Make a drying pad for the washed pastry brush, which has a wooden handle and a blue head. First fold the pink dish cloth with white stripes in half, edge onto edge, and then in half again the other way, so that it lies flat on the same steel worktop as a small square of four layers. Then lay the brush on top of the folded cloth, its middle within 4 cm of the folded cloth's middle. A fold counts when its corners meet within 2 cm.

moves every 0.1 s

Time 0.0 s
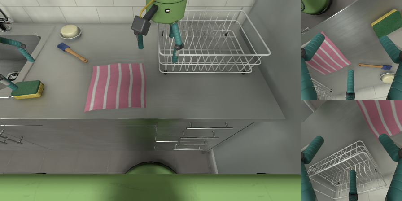C559 R508565328500600500400500499102e572519303 L405576312500600500400500499102e380520247

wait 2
L499500499500499499500
L497501498500496499500
L494501497500493497500
L492502495500490496500e495509491
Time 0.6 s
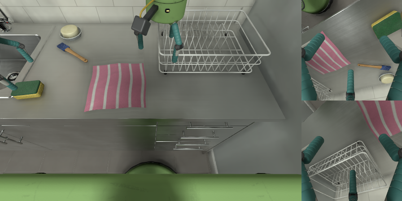C559 R508565328500600500400500499102e572519303 L405576312501600500400501497102e379521246

L491503494500488495500e493512488
L490505492500485494500e492515486
L491507492500483492500e491520486
L492510492499481491500e490525486
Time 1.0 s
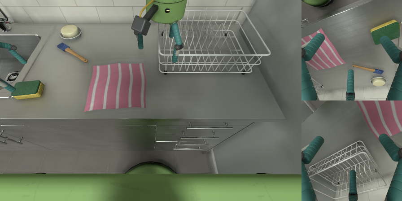C559 R508565328500600500400500499102e572519303 L402577309507600501402507481102e377525242

L494512492498480489500e490530487
L498514493497480488500e491532490
L502516495496480486500e492536492
L508517498495481485500e493538496
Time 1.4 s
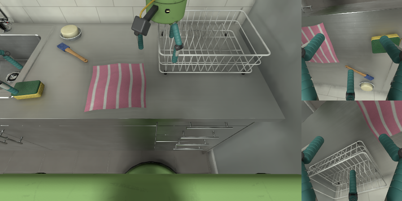C559 R508566328500600500400500499102e573519303 L400581307520598502410519460102e374535238

L515518501494481485500e495541503
L521518504493483485500e497542508
L528517507492485485500e499543516
L534515510491488486500e502540522
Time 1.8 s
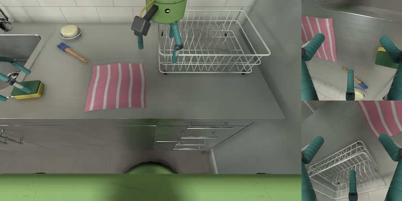C559 R508566328500600500400500499102e573519303 L405586308534594501422529444102e373548240

L540512513490491487500e506538530
L543514518491494491500e509534536
L543517525492497495500e513530543
L543520530494500499500e517523549
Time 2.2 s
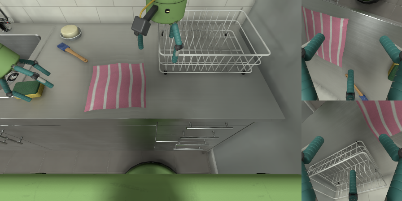C559 R508566328500600500400500499102e573519303 L417591312546589496433532433102e375560250

L544519533496502503500e520515552
L545516533498504507500e523508553
L545512532499505510500e525501552
L543508531501505512500e527494551
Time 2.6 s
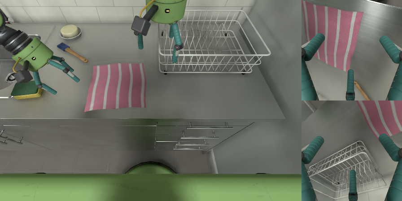C559 R508565328500600500400500499102e573519303 L432597323542590490430525433102e382564267

L539504529502505514500e528488548
L535501527504505515500e528482544
L530498525505505516500e528478540
L525496523505504516500e526478533
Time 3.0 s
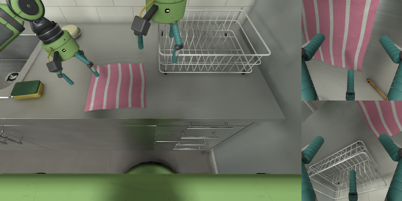C559 R508565328500600500400500499102e572519302 L443598332527596490423515438102e390559281

L521494521506503516500e525476529
L516493519506502515500e523478524
L513493517506501514500e520478520
L509493514506501512500e517481515
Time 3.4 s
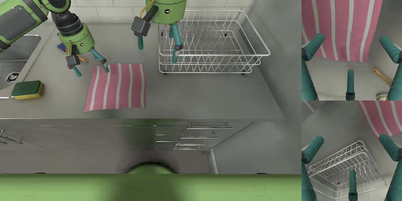C559 R508566328500600500400500499102e572519303 L449597338512599494420506441102e398552290

L507494511505501509500e513484511
Re500498499 L504495508504501507500e510487508
L502496506
L501498503
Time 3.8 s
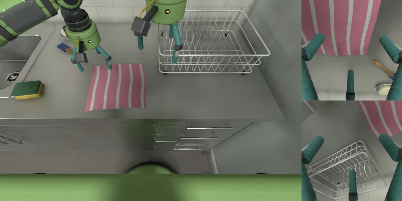C559 R508566328500600500400500499102e572519302 L451595342501600499419500442102e401548293

hold
hold
hold
R492504497500502500494 L502500505500500500494
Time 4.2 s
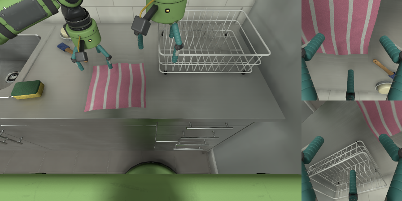C559 R508565328500600500400500499102e572519302 L451594342500600500419500442102e402547294

R483510493500505500478 L504501511500500500478
R467519486500510500500 L508503522
R454527480500514500471 L511505531500500501483
R444533475500517500500 L513506537
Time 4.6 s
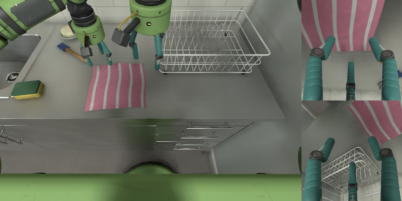C559 R498571323500600500400500509064e567519304 L453595349500600499419500442064e406547297

R440536473500518500480 L514506539501500501480
R441540473500518500500 L514506538
R443543475500517500485 L514506537501500500484
R447549476500516501500 L513507535
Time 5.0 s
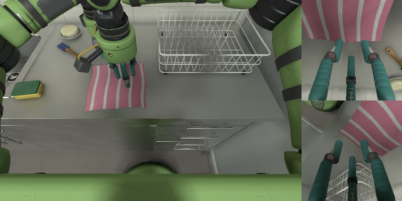C559 R482582316501600500403501526040e551522306 L457597359499600500418499442040e417548303

R452551479500515501494 L512507532501500500494
R462546483500512501500 L510507526
R472535487500509501500 L507505519
R484521492
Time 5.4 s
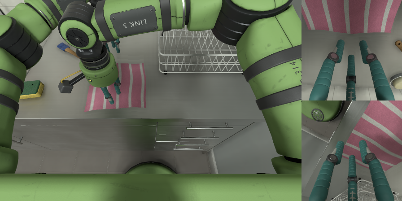C559 R468598309500600500408501540034e538529306 L460599369500600500419500442034e428548307

R492510496 L502501505
hold
hold
hold
R501506501 L501506500
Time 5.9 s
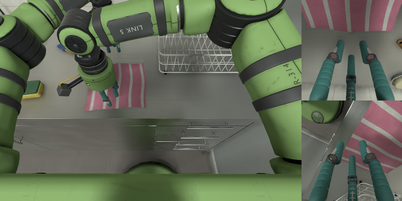C559 R467599309500600500409500541034e536530306 L461599370499600500418500442034e430548307

R501514501 L501514500
R502527501 L502527500
R503537501e498515503 L503538501
R503542500 L503542501
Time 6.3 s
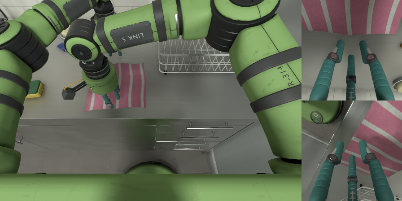C559 R467606309500600500409500541034e535534307 L461605370499600500419500442034e430551308

R503540500 L503540501e504517500
R502532500 L502532500e503513500
R501523500 L501523500e502507500
R500514500 L501514499e501506500
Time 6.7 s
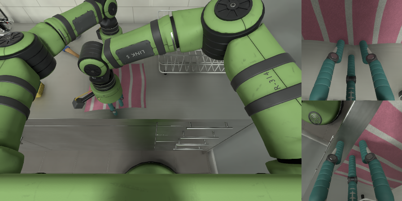C559 R468617309500600500409500541034e535539308 L462617370499600500418500442034e431557307

hold
hold
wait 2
L499501500
R500502500 L499503501
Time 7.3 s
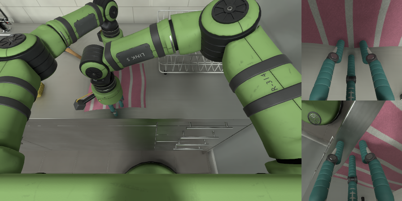C559 R468618309500600500409500541034e534540308 L462618370499600501418500442034e431557307

L499504500
L500505500
R500503500 L500505500
hold
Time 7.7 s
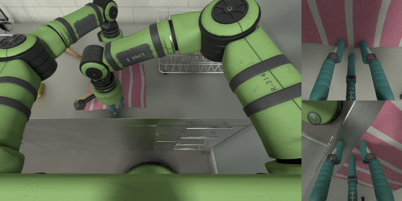C559 R468619309500600500409500541034e534540308 L462619370500600501419500442034e431558308

R500503501500500500490 L500505500499500500490
R500503502500500500490 L500505499499500500490
R500503503499500500490 L500504498499500500490
R500503503499500500495 L499504498500500500495
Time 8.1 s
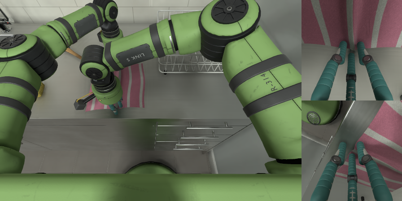C559 R467619310500600501409499541021e534540308 L462619370500600500419500442020e431558308

R500503503499500500490 L499504498500500500490
R500503503499500500492 L499504498500500500492
R500503502499500500493 L499504498500500500493
R500503503499500500494 L500504498500500500494
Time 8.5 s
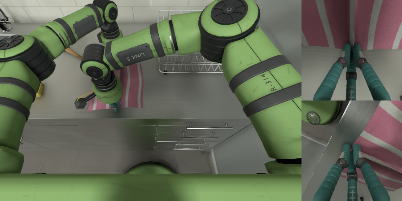C559 R468619311500600500409499541005e534540308 L462619369500600500418500442006e430558307

L499504498
R499503503 L499505498
hold
hold
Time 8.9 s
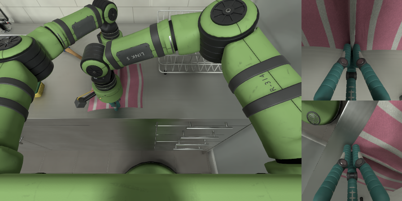C559 R467619311500600500409500541005e534540308 L462619368500600501419501442006e428558307

R500503501500500499490 L499505500499500501490
hold
hold
L499505500500500500500
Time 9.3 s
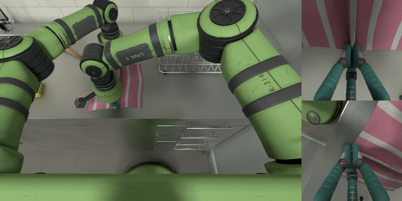C559 R467619311500600500409500541004e534540308 L462619368500600500419500442005e429558307

hold
hold
hold
R503496502 L501498501499499500500
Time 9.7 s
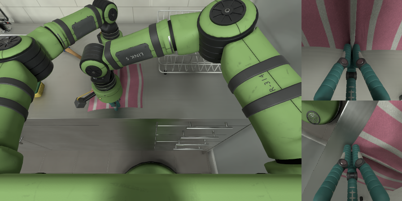C559 R467619311500600500409500541004e534540308 L462619368500600501419500442005e428558307

R507488503500498499500 L502489502499498499500
R514472506500496498500 L505474503500496498500
R520458508500494496500 L508458505501494496500
R525448508501492495500 L510448505501492495500
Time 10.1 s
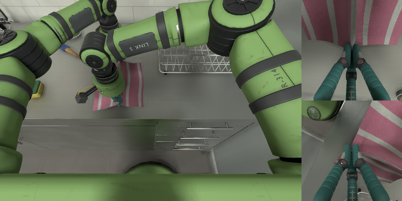C559 R472610313502600501407502538004e537536308 L464611369502600501421502438005e429555307

R529446509501491494500 L512445506501491494500
R535449512501489493500 L514449508501489493500
R542454516501487492500 L517454510502487493500
R550462520502484491500 L520462511502484491500
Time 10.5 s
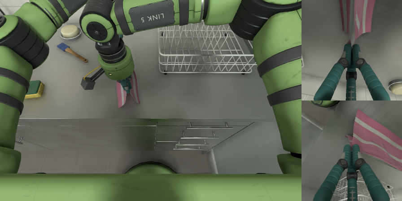C559 R483595317509600503404508526004e545527307 L468595371509600503430509429004e431548308

R555469522503482490500 L523469511503483491500
R559479523504482489500 L524479510504482490500
R557488523504482489500 L524487510504482490500
R548495520503485491500e530492495 L520495508504484491500e499499500
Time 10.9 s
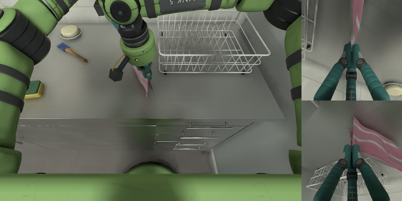C559 R498588323517598509402516510004e556522306 L474588374517598509444517419004e434546308

R536499515502488493500 L515499507502488493500
R521499509 L509500504502493496500
R510500504
hold
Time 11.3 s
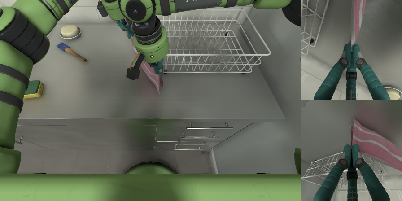C559 R507587327522597513402522500004e562520305 L479587376522597513454522414004e433545308

hold
hold
hold
hold
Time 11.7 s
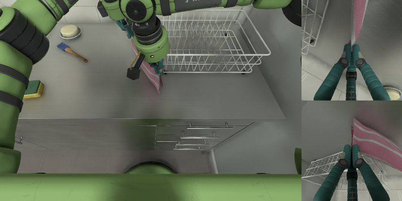C559 R507587328522597513403522500004e562520305 L479588376522597514454522414004e433545308

R500500500
hold
hold
hold
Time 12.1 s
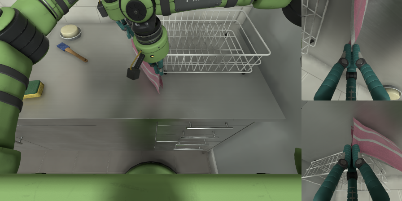C559 R507587328522597513403522500004e562520305 L479588376522597514454522414004e433545308

hold
hold
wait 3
R496503498501500499500 L496503497500500499500
R490507494502500497500 L490507494501500498500
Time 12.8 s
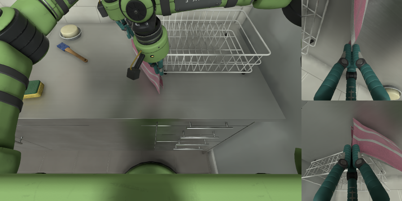C559 R507587328522597513403522500004e562520305 L478588376522597514454522414004e433545308

R481514489503499495500 L480515489502500495500
R472521484504499493500 L471521485504500493500
R466526481504500492500 L466525482504500492500
R464528480505500492500 L465528480504500491500
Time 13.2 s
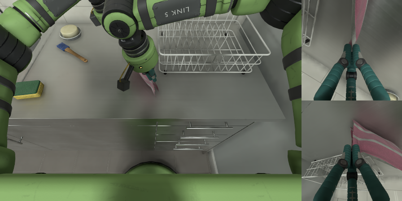C559 R500593323528595517404528501004e552522306 L471593372527595517455528415004e419551304

R466530480505500493500 L467529480504500492500
R468531481505500493500 L468532480504500492500
R469533481504500494500 L469533481504500493500
R469533482504500494500 L469534482504500493500
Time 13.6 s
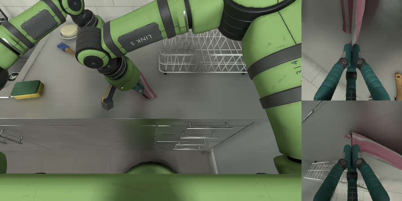C559 R490602317536591521407536503004e535527305 L461603366535591521458536417004e404559295

R470534482504499494500 L469533483503500494500
R471532483504499495500 L471532484503500494500e470514469
R475528485e466524491 L474527485503500495500e476510475
R479521487502500499520e477524494 L478522487502500496520
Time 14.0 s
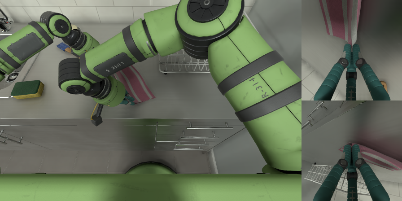C559 R481613312541588525409542504004e522535302 L452613360541588525461541418004e395564285

R486511490e487518497 L485511491
R491503492501500501500 L490502496
R496498496
hold
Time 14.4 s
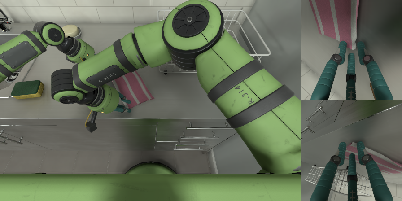C559 R477615309541587526409541504024e518539301 L448615358543587526461543418024e391565281

hold
hold
L499500500
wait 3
R498494498499500502500 L497494499499500501500
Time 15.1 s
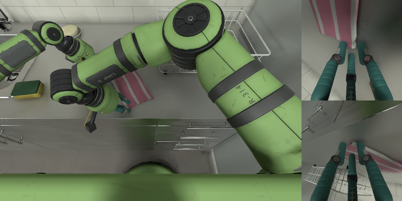C559 R477615309541588526409541504024e518539301 L448615358543587525461543418024e391565281

R496488497498499504503 L493488497499500503503
R499478503495497509500 L489479490498502507500
R506472513491494512506 L487473482498506510504
R516470528488490514500 L489472474498509512500
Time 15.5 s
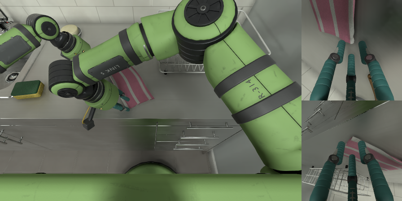C559 R477610309534591523406535500030e524535303 L445610356538589523458540418031e390562281

R522473540486487515503 L494475469498512513500
R524478547486485516500 L500480467498514514500
R520482549486485516500 L506484466498515514505
R514485548486485517500 L512487468498515514500
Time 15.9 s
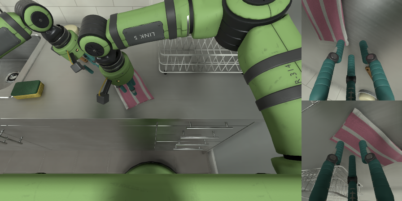C559 R482603320518597514403520485033e543534309 L444603347529594518444532424034e388557279

R509487546487484517505 L518488470497515513500
R503489542488484517500 L524489474497516513500
R500490539489483518500 L527490477496516513505e520490523
R495491534490484518500 L532491482496516513500e526489528
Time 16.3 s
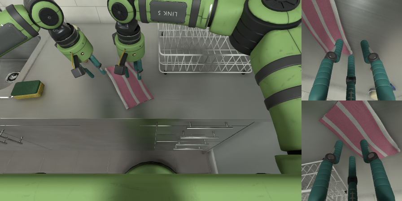C559 R485598336496600499406496465038e552539310 L450599337516598511426519435041e391555284

R493491529491484519504 L533492486495515512500e530489530
R492493522493487516500 L530493491496513510500e529492527
R494495516495490513500 L523495494496510507500e524492521
R495497509498494508500 L514496497498506504500e516494513
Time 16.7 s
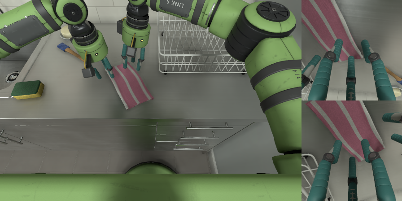C559 R482596344479597487415476453042e551543311 L460597333506600504416507446041e400552292

Le508498506
R498499501
hold
hold
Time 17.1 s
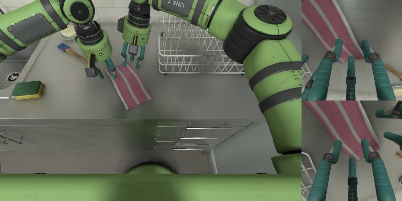C559 R482596345476596486417472451042e551545311 L462597333504600503414505449041e402552294

hold
R500507500 L501507501
R498515499 L501516500
R497530498 L502531500
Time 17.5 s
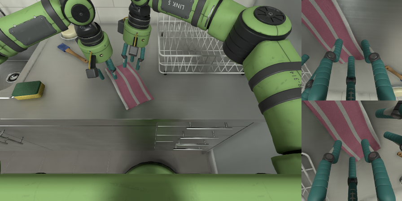C559 R482597345476596486417473451042e551545311 L462599333504600503414505448041e402553294

R496542497499499500500 L503543500
R496549497 L503549501
R496549497 L502549501
R497540498 L501539501
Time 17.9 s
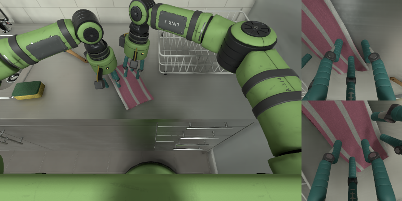C559 R481609344476596485418472450042e550553311 L463611333504600503414505448041e402560293

R499529499 L501529500
R500516499
R500507500 L500508499
hold
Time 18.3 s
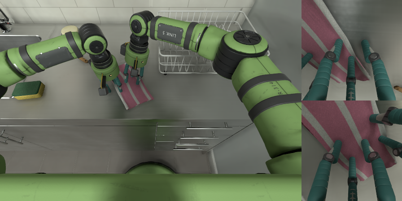C559 R480618344476596486418472450042e550556311 L463619334504600504414505448041e402563293

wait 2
R500503500
R500504500
R500504500500500500492 L501504500499500500494
R501504501 L502503501
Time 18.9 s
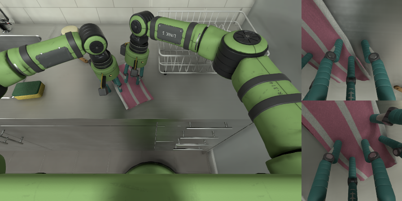C559 R480618344476596486418472450042e550556311 L463619334504600503414505449037e402563293

R502505502500500500485 L503503502499500499491
L504503502
R503504503499500500490 L503503503500499500493
R503505502499500499490 L503503502
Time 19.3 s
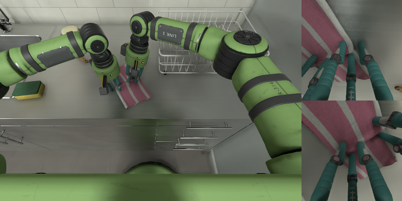C559 R480618344476596486418472450017e550557311 L464619334504600503414505448021e403563294

R503505502500500500493 L503503503500500500493
R503505502
R504506502500500500493 L502503502500500500487
R505506503499500499495 L502503502
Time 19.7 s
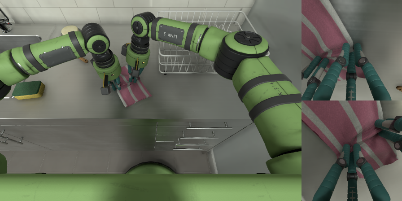C559 R481619345476596486418472450008e550557311 L465620335504600503414506449007e404563294

L501502502
L500503502
R504506503500501499500
L500504501
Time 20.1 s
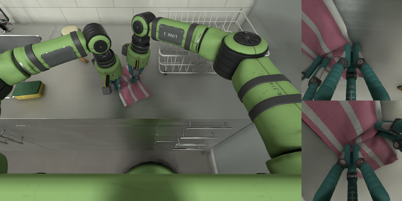C559 R481619345476596485418472450006e550557311 L465620335504600504415506448005e405563295

R504506503500501499490
hold
hold
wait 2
R503494504502500499500 L498492503501500502500
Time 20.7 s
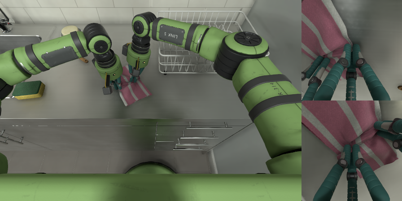C559 R481619345475596485418471451005e550557311 L466620335504600504415506448005e405564295

R503481507505501500500 L499479505503500503500
R502464510508501502500 L499461509506500504500
R502449512510502504500 L500447511508500505500
R502442516514502505500 L500440515512499507500
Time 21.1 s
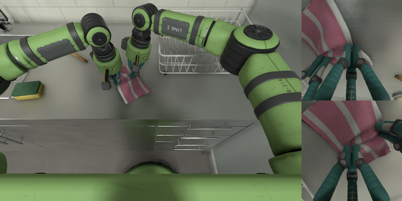C559 R481611346473596491418473450005e554553311 L466611337502600509414506449005e405559295

R502442522517503506500 L500440520515499509500
R502449530520503507500 L499448529519499511500
R502457536522504508500 L499457535521499512500
R502467536521504508500 L499467535520499511500
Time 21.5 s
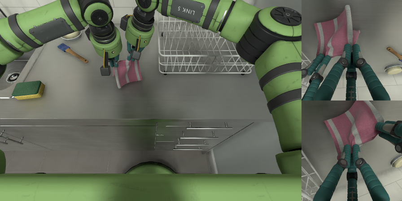C559 R481595354466594510419476447005e560545311 L466594345491596526414506449005e409551299

R502474532519503507500 L499475531517500509500
R502483522513502505500 L499484520512500506500
L499491511
R501496506
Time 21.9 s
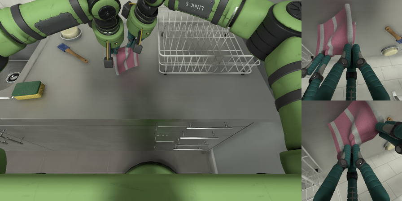C559 R481588362460588526419479446005e563543311 L466588353484590541414507450005e412548301

hold
hold
hold
hold
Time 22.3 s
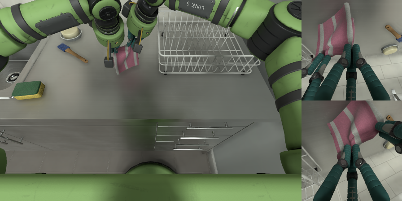C559 R481588362460588526419479445005e563543310 L466587353484590541414507450005e412547301

hold
hold
hold
hold
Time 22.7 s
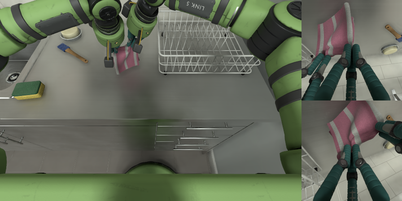C559 R481588362460588527419479445005e563543310 L466587353484589541414507450005e412547301

hold
hold
hold
hold
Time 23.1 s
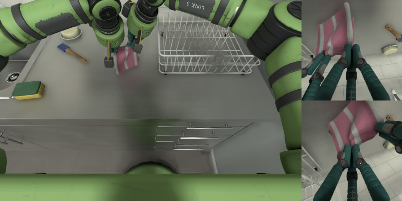C559 R481588362460588527419479445005e563543310 L466587353484589541414507450005e412547301

hold
hold
hold
hold
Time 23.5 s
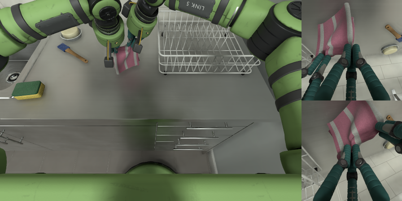C559 R481588362460588527419479445005e563543310 L466587353484589541414507450005e412547301

hold
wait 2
R506506494501501500500 L503506492501500501500
R511513485502501500500 L508513484502500502500
R518519474503501501500 L515520473503500502500e504505502
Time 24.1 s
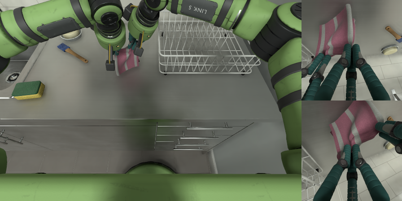C559 R482590360460587528419480446005e566543310 L467589351483589543413507450005e413548301

R522522467504501502500 L520522465503499502500e507508504
R525523462 L522523460502499502500e511506506
R526524459502500501500 L523524458e515502507
R525526459 L522527459500500501500e517502508
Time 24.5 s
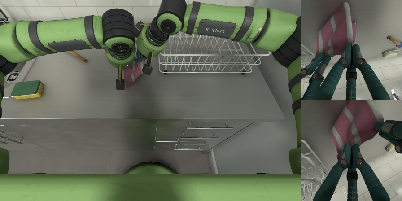C559 R489596348458585531419480445005e578545308 L474596339481587545414507450005e415549302

R524530461 L522530459e518500508
R524532462 L521533461e521501509
R524534463e520511491 L521534462500500500500e524506509
R523534464e526514487 L520534463e527513508
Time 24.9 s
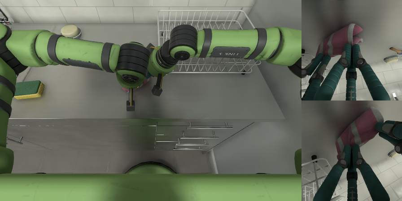C559 R496606337458585531419480445005e587549304 L481606328481587546414507450005e422550305

R522533465501501500500 L520533463e529513508
R519528469 L517529467500500501500e528506508
R516523475502501501519 L514523473501500501519e528504506
R513512483 L508513481e518500504
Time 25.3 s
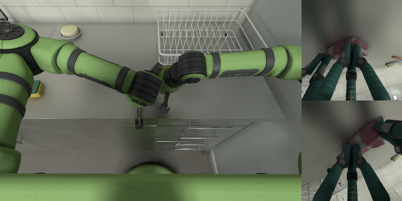C559 R502615327458585532419480445012e594554300 L487614318480586546414507450012e430552308

R510503490 L504504487
hold
L500498497
hold
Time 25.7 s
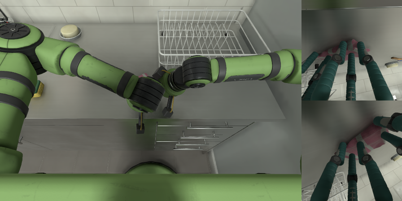C559 R504614326457584533419480445024e597554298 L487614316480586547414507450024e433552308

hold
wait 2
R500496499497499498500 L500496499498500498500
R501491499494499496497 L500491498495500495497
R502485499489498493500 L501485498491501490500
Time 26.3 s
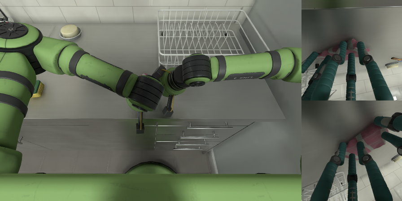C559 R504613325458586530419480445022e596553299 L487613315481587545414507450022e431552308

R502482500484498491497 L501482500487502486497
R501485503480498489500 L501485503484503483500
R500491506478497489500 L500491506482503482500
R499497508478497488500 L500498509482503481500
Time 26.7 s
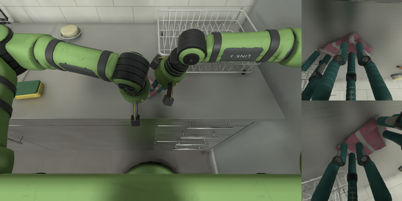C559 R505609326468594513418479447019e591547302 L488609316497595531414514451019e420551304

R499502510479497489497 L500503511483503482497
R499511508482498490500 L500511510485502484500
R499519506486498493500 L500519508489502488500
R499524503491499496500 L500523504493501492500
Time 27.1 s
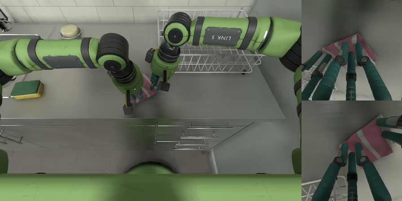C559 R505611329479597492417478449016e581547307 L488611319515598515416521450016e410555299

R500522502 L500522502
R501516500 L500515501
hold
hold
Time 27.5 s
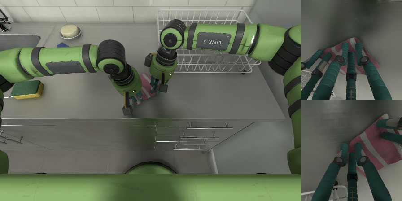C559 R504617329480597488416477450016e579551307 L488617319519597512416522450016e408559298

R500501500
hold
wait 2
R500495500 L500495500499498501500
R500489500 L500490500497495502508
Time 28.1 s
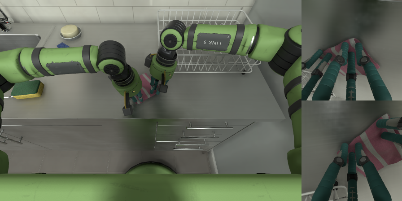C559 R504617329480597489416477450016e579551307 L488617319519598512417522449016e409559298

R501480501 L496484502495490503500
R502473501500500500503 L492483503493485505520
R503473502 L485487505491482506500e503487503
R504475502500500500504 L480494506490480507521
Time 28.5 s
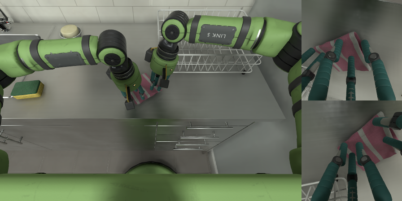C559 R505610329480597489416477450019e580547307 L486612320513599507423515438040e410556299

R505479503 L476500508490479508500
R505481504 L475504508491479508512
R505484503 L478511507493481508500
R504487503 L483518505495485506500
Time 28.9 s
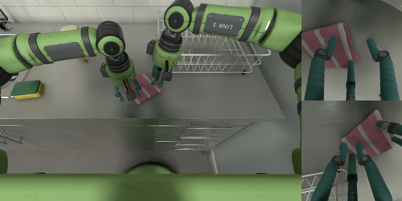C559 R506604330480597489416477450021e581545307 L479612322506600500436504423062e410555299

L489521503497491504500
L494520502
R500499500 L498513501
hold
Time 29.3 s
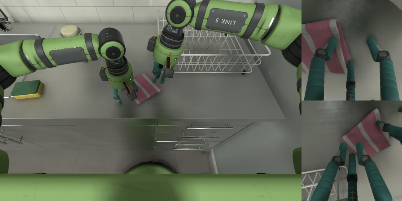C559 R507602331480597489416477450021e581544306 L476618323502600497445498417062e410557299

hold
hold
hold
hold
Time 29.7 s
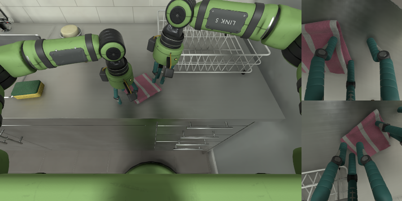C559 R507601331480597489416477450021e581544307 L476618323501600498445499416062e410558299

hold
hold
R500501501
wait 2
L499504499499500501507
R500500501 L499505499
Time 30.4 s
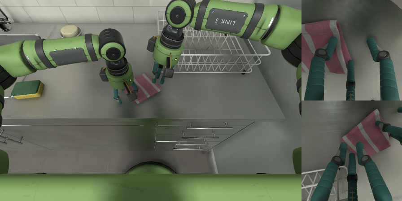C559 R507602331480597489416477450021e581544307 L476618323501600498445499416064e410558299

L499506498499500501511
L499506498
L498505497500500500506
L498506497
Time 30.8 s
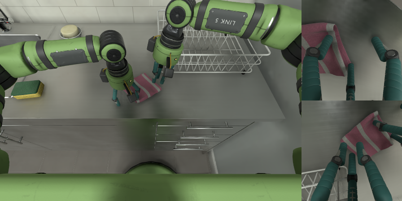C559 R507602331480597489416477450021e581544307 L475619323501600498445498416082e410558299

L498504498
L498505498
hold
hold
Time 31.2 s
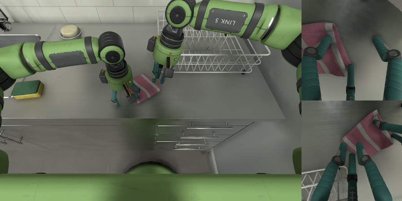C559 R507602331480597489416477450021e581544307 L475620322501600499445500416082e409558299

hold
L498505498499503501500
L497505497498506501500
L496505497498508501500
L496505497498509501503
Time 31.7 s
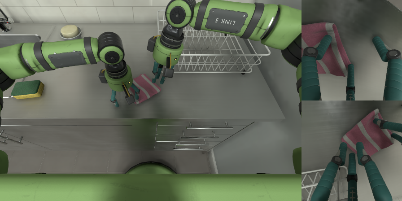C559 R507602331480597489416477450021e581544307 L475620322501600498442499419082e409558298

L496506497499509501500
L496505497499508501500
L497504497499506501500
hold
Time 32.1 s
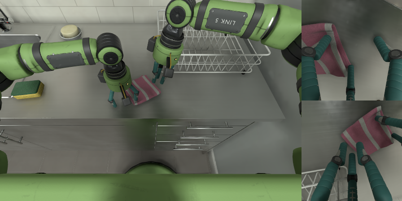C559 R507602331480597489416477450021e581544307 L474620322501600498435499424085e408558298

hold
hold
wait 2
L500497500499500500500
L499492500499501500487
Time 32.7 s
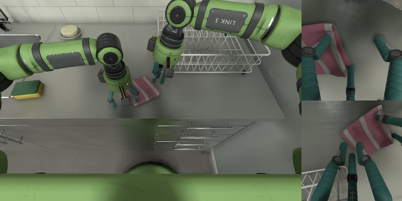C559 R507602331480597489416477450021e581544307 L474620321501600498434499425085e408558298

L497481503500504500500
L494470509503508501464
L490462516505513501500
L487462521507516501480
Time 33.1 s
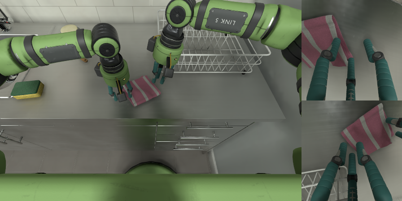C559 R507602331480597489416477450021e581544306 L472612323500600500430500429049e407554297

L487468521507516501500
L490477518505513501500
L494486511503508501500
hold
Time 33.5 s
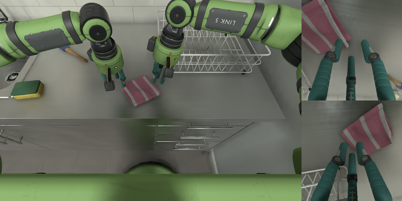C559 R507602331480597489416477450021e581544306 L469604329500600506420503441040e405550296

hold
hold
hold
R501500499 L502502505500497500504
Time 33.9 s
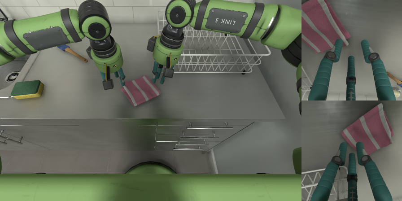C559 R507602331480597489416477450021e581544306 L468603329499600507419503441040e405550296

R504499497 L505504510500493500513
R507498493 L511508519499486499500
R511497491 L515511526498480499510
R512496489 L519513532497477499500
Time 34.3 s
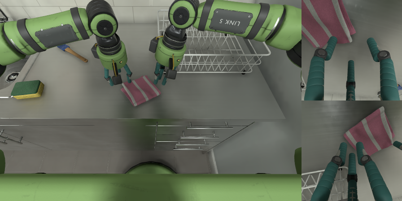C559 R509601329480597489416477450021e583543306 L471605335499600505429503430064e409551299

R513496488 L520514535497475499510
R513496488 L520515535498474500500e537504517
R513496488 L519516534498475500500
R510496491 L515523527499480500500
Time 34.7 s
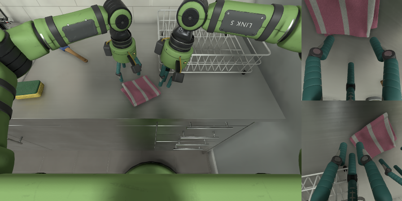C559 R513600325480597489416477450021e588543303 L477610346498600501450500413073e420553304

R507497494 L510529518500487500500
L505531509
L501525504501497500503
L500515501
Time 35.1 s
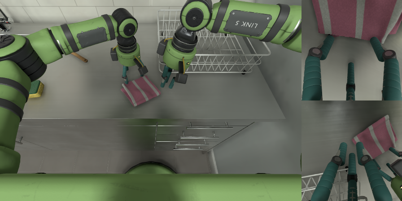C559 R515599324480597489416477450021e590542302 L479619350498600501458500409076e425557306

R500500499 L500507500500500500500
hold
L500504500500501500497
hold
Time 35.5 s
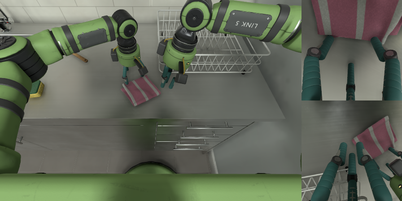C559 R515599324480597489416477450021e590542303 L479619350499600501458501409074e425558306

L500504500500500500496
hold
L499505500
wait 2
L499505500500500501510
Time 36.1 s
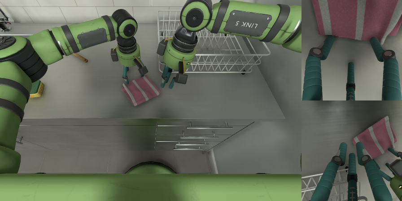C559 R515599324480597489416477450021e590543303 L479619350499600501458501409073e425558306

L498506501
L498507502500500501517
L498506502
L498504502500500500508
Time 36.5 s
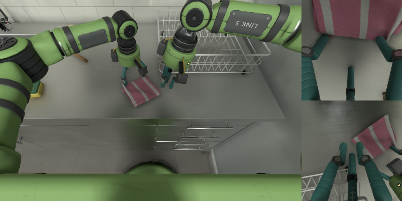C559 R515599324480597489416477450021e590542302 L479620350499600501458500409090e426558306

L498505502
L498504503
hold
hold
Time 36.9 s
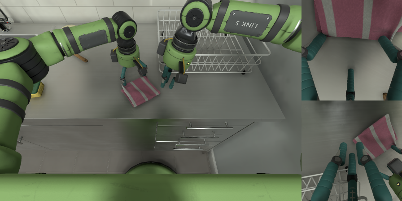C559 R515599324480597489416477450021e590542303 L478621351498600500458500409099e426559306

hold
hold
L500495501
L499488498501501500490
L497476489501504500490
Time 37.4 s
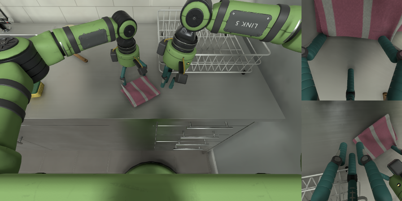C559 R515599324480597489416477450021e590542303 L478621351498600500458499409098e426558306

L494466477500507499490
L491463461500510499491
L488466449499513499484
L485478438499516500500e461488483
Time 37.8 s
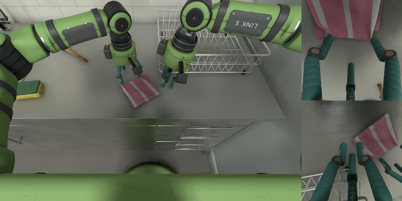C559 R515599324480597489416477450021e590542302 L476610341499600501450501413072e418554303

L484487436499517500496
L486495443499515500500
L489498456499511500500
L493500473499507500500
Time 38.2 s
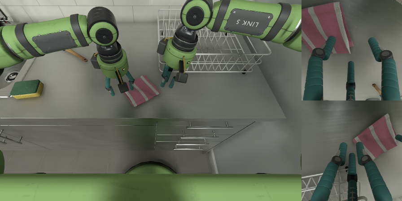C559 R515598324480597489416477450021e590542302 L472605323500600501436501423068e407551298

hold
L499501495
hold
L500500500499500500500
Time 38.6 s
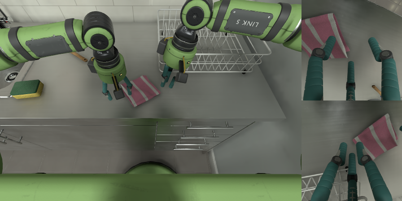C559 R515598324480597489416477450021e590542302 L471606320500600501434500425068e405551296

R500500500
hold
hold
L503508499499500500503
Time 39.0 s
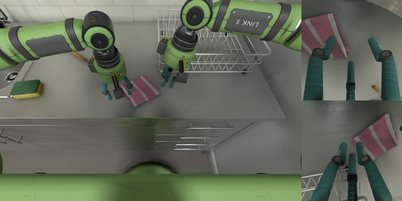C559 R515598324480597489416477450021e590542302 L471606320500600500434500425068e406551297

L505516497499499500508
L508527495498499499500
L509533495497499499500
L507532496
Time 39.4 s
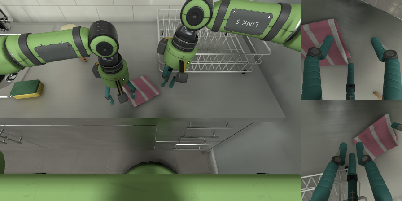C559 R515598324480597489416477450021e590542302 L473612319500600498435499424076e407555297

L504526497
hold
L500508499
hold
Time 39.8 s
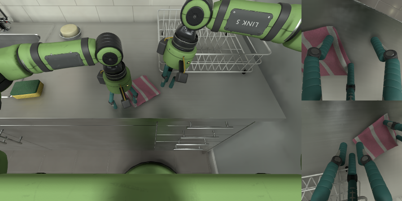C559 R515598324480597489416477450021e590542302 L474618318501600497435498424076e408558298

hold
hold
L500503500499500500505
L500505498
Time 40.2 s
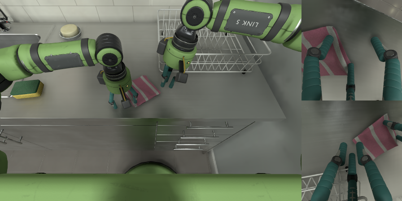C559 R515598324480597489416477450021e590542303 L474618318501600498435499424080e408558298

L501506497500500500511
L501506496
L501505496500500501505
L501506494
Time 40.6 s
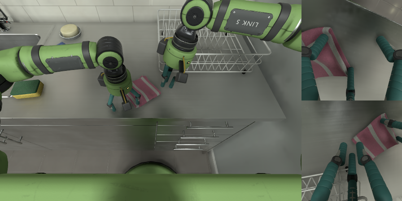C559 R515598324480597489416477450021e590542303 L475620317500600499435499424093e408559297

L501505495499500501505
L501506494499500500500
L501505495
L501506496
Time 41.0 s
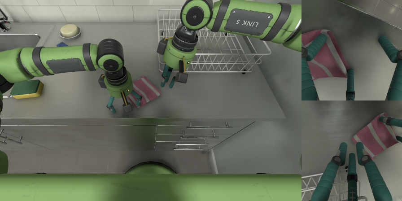C559 R515598324480597489416477450021e590542303 L475620316500600499435500424099e408559297

hold
hold
hold
L500497499499500500500
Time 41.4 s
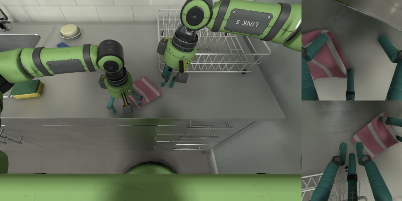C559 R515598324480597489416477450021e590542303 L475620316500600500435500424099e408560298

L499492499498500500494
L499479505498499501500
L500467515498497501489
L501460530500494501500
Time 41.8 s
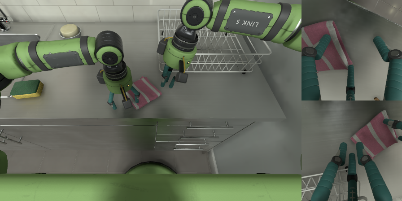C559 R515598324480597489416477450021e590542302 L475614318500600498437499423084e408557298

L502461543500491500487
L502471555501489500500
L502480561501488500492
L501489554501489500500
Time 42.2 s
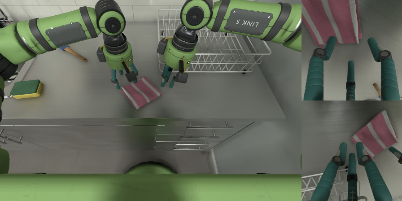C559 R515598324480597489416477450021e590542302 L476605334500600499446499416066e413552301

L501493542502491500500
L500497525
hold
hold
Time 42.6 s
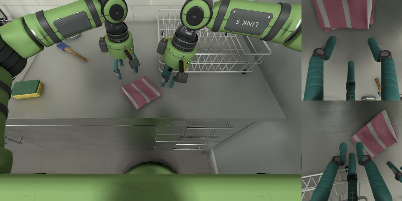C559 R515598324480597489416477450021e590542302 L476603343500600500451500413066e418551303

L500500501
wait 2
R501495499500500499500 L497495502500499501500
R504489497500500499505 L492490505501498502496e498491500
R513484492501500498500 L474487515503495504500e493486497
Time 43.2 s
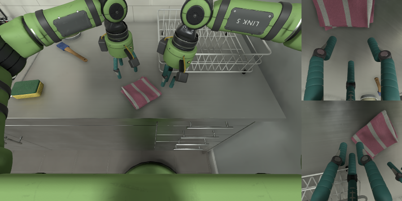C559 R515597324481597489416478450022e590541302 L475602343499600500452500412062e418551303

R522483487502500497507 L456488526505492507496
R529484483502500496500 L440491535507490509500
R531485482502500496500 L434493539509489510497
R529487483502500496500 L431496540510488510500
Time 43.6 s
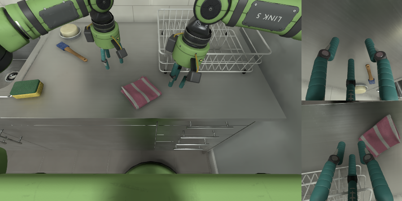C559 R522592320484598491416482450028e596538298 L459599352491599506460502408055e414547301

R526488485502500496503 L431499540510488510496
R521490488 L431502540510488510500
R517492491501500497500 L431505540510488510497e491499494
R513494493 L431508540511489510500
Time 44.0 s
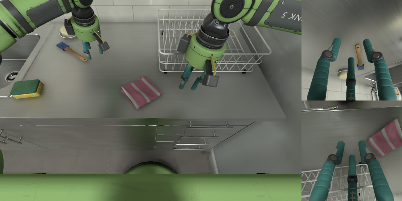C559 R530588316487599493415486449031e602537294 L438599364479597514472508404047e410547299

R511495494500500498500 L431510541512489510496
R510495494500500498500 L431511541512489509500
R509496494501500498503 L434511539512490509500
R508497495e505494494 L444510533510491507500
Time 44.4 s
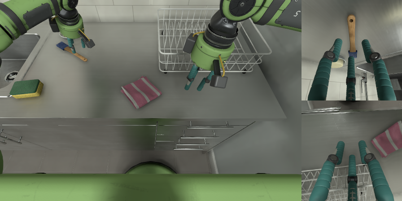C559 R533586314489599494415488449033e604536291 L416602377468592522483517403043e409548299

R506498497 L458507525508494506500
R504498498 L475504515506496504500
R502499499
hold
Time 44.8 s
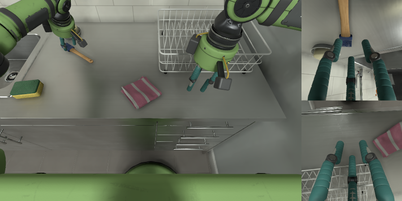C559 R535586313490599494415488449034e605535290 L405604383461588526487523404043e411550300

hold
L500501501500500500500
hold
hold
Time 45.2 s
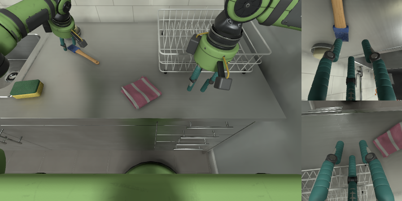C559 R535586313490599494415489449034e605535290 L405604383461588527487524404043e411550300

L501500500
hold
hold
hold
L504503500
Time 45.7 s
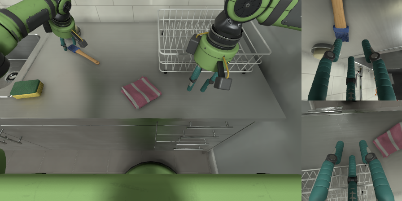C559 R535586313490599494415489449034e605535290 L405604383461588527487523404043e411550300

L510507500
L521514500500501500500
L528520500
L527524501
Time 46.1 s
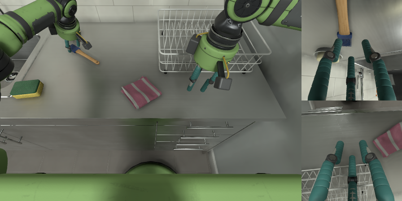C559 R535586313490599494415489449034e605535290 L410607383461588527487524404043e413552301

L520525502
L510522503e510507504
L501519504
L498512503
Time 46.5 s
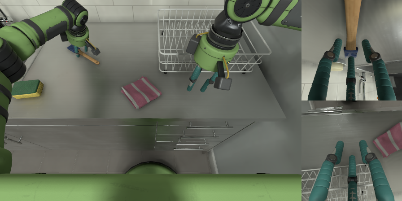C559 R535586313490599494415489449034e605535290 L414615384461588527486523404043e416555302

hold
hold
L499502501500500500497
hold
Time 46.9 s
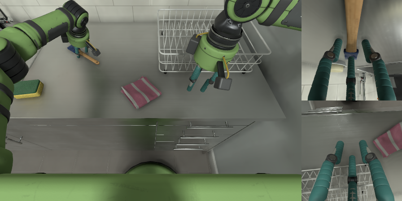C559 R535586313490599494415489449034e605535290 L414616384461588527486524404043e416555303

hold
L499502501
hold
hold
L500503500500500500490
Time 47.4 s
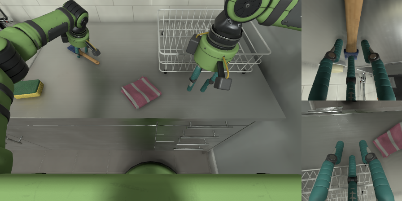C559 R535586313490599494415489449034e605535290 L414616384461588527486523404040e417555303

L502504499500500500490
L502504498500500500490
L502504498500500500470
hold
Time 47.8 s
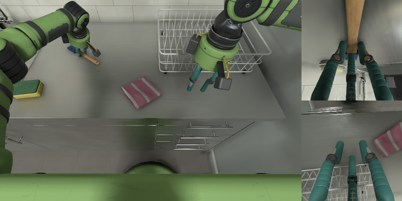C559 R535586313490599494415489449034e605535290 L415616384461588527486524404025e416555303

hold
L502503500
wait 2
L505497498
L510490494500501500500
L519477487500502499500
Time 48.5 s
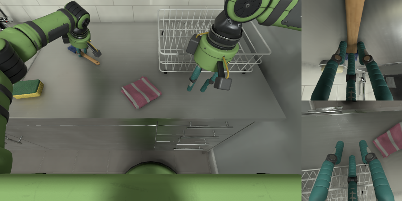C559 R535586313490599494415489449034e605535290 L416616383461588527486523404024e416555302

L526465481500503499500
L537466471499504499500
L546474464499505500500
L553486459499505500500e492491496
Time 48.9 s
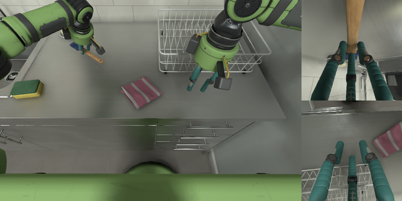C559 R535586313490599494415489449034e605535290 L426606376463588529483524404024e411551300

L557493457499506500500e497494499
L559498455499506500500e503496502
L560500454499506500500e508498505
L561500453500506500500e514500508
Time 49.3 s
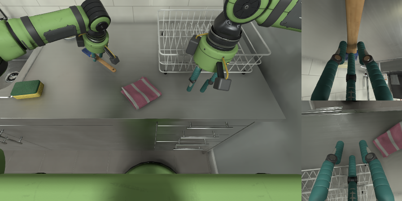C559 R535587313490599494415489449034e605535290 L444605363465588531476524406024e411550300

L561500453500506500500e520500511
L561501454499506500500e524501512
L561501454499506500500e530502514
L560501455499506500500e535502514
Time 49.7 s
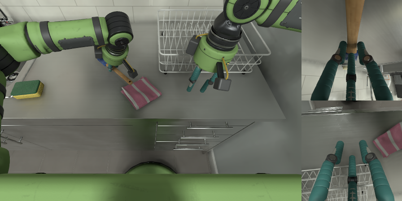C559 R535587313490599494415489449034e605535290 L463605349467588533470524407024e417550303

L559502455500506500500e538502514
L555507458500506500500
L549513462500505500500
L540518469500504500500
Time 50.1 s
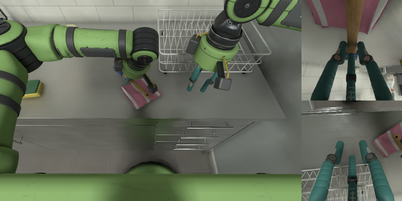C559 R535586313490599494415489449034e605535290 L481606336469588535464524410024e429551307

L530521477500503500500
L518522486
L509521493
L503515497
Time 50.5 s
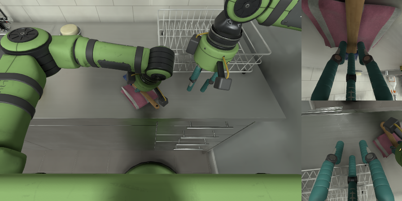C559 R535586313490599494415489449034e605535290 L488612330469588536462524411024e437555309

hold
hold
hold
hold
L500500500500500500512
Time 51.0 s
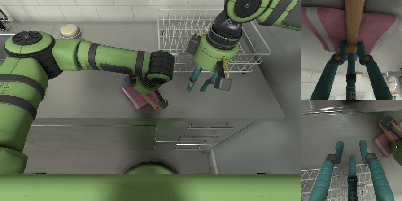C559 R535586313490599494415489449034e605535290 L489615329470588536462524411024e437556309

hold
hold
hold
L500495501499500499500
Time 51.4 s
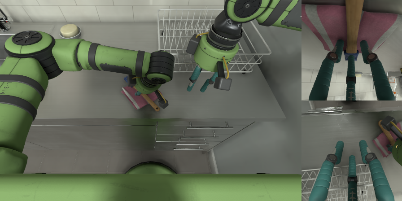C559 R535586313490599494415489449034e605535290 L489615329470588536462524411036e437556309

L499485501497500498500
L495473499495500496500
L486463495494500495500e477476497
Re500500500 L473461487493500494500e462467492
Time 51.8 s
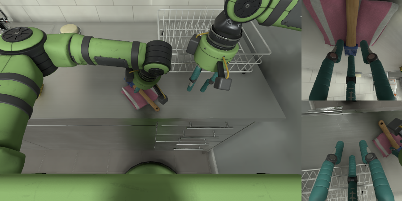C559 R535586313490599494415488449034e605535290 L488608329473590533463521410036e433553308

L457463479493500494500e447468485
L445467472492500494500e434471476
L437470468492500495500e428472467
L435472467492500495500e427476459
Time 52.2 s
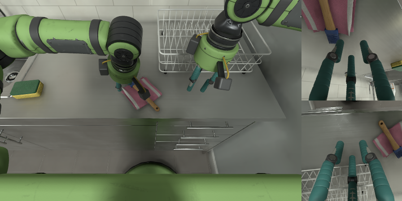C559 R535586313490599494415488449034e605535290 L473597322479594526464517408036e415543302

L434473466492500495500e429482451
L438474468493500495500e434490447
L444476471493500495500
L457482478
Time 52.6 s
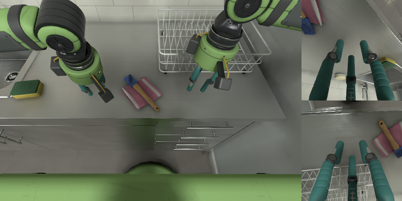C559 R535586313490599494415488449034e605535290 L454589312485597519464513407036e394539286

L474489486496500498500
L488496494
hold
hold
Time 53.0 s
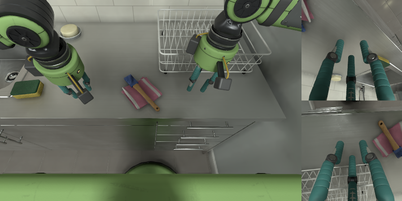C559 R535586313490599494415488449034e605535290 L447586308487598516464510407036e388539279

hold
hold
hold
hold
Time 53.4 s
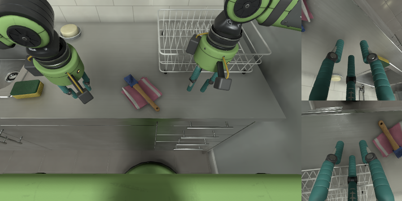C559 R535586313490599494415489449034e605535290 L447586308487598516465510407036e388539279

hold
hold
hold
hold
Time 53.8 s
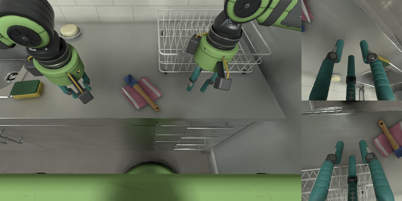C559 R535586313490599494415489449034e605535290 L447586308487598516465510407036e388539279

hold
hold
hold
hold
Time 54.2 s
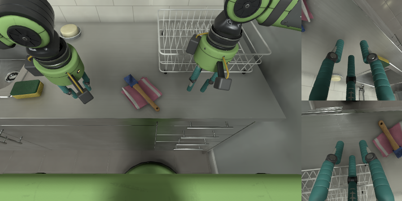C559 R535586313490599494415489449034e605535290 L447586308487598516465510407036e388539279

done
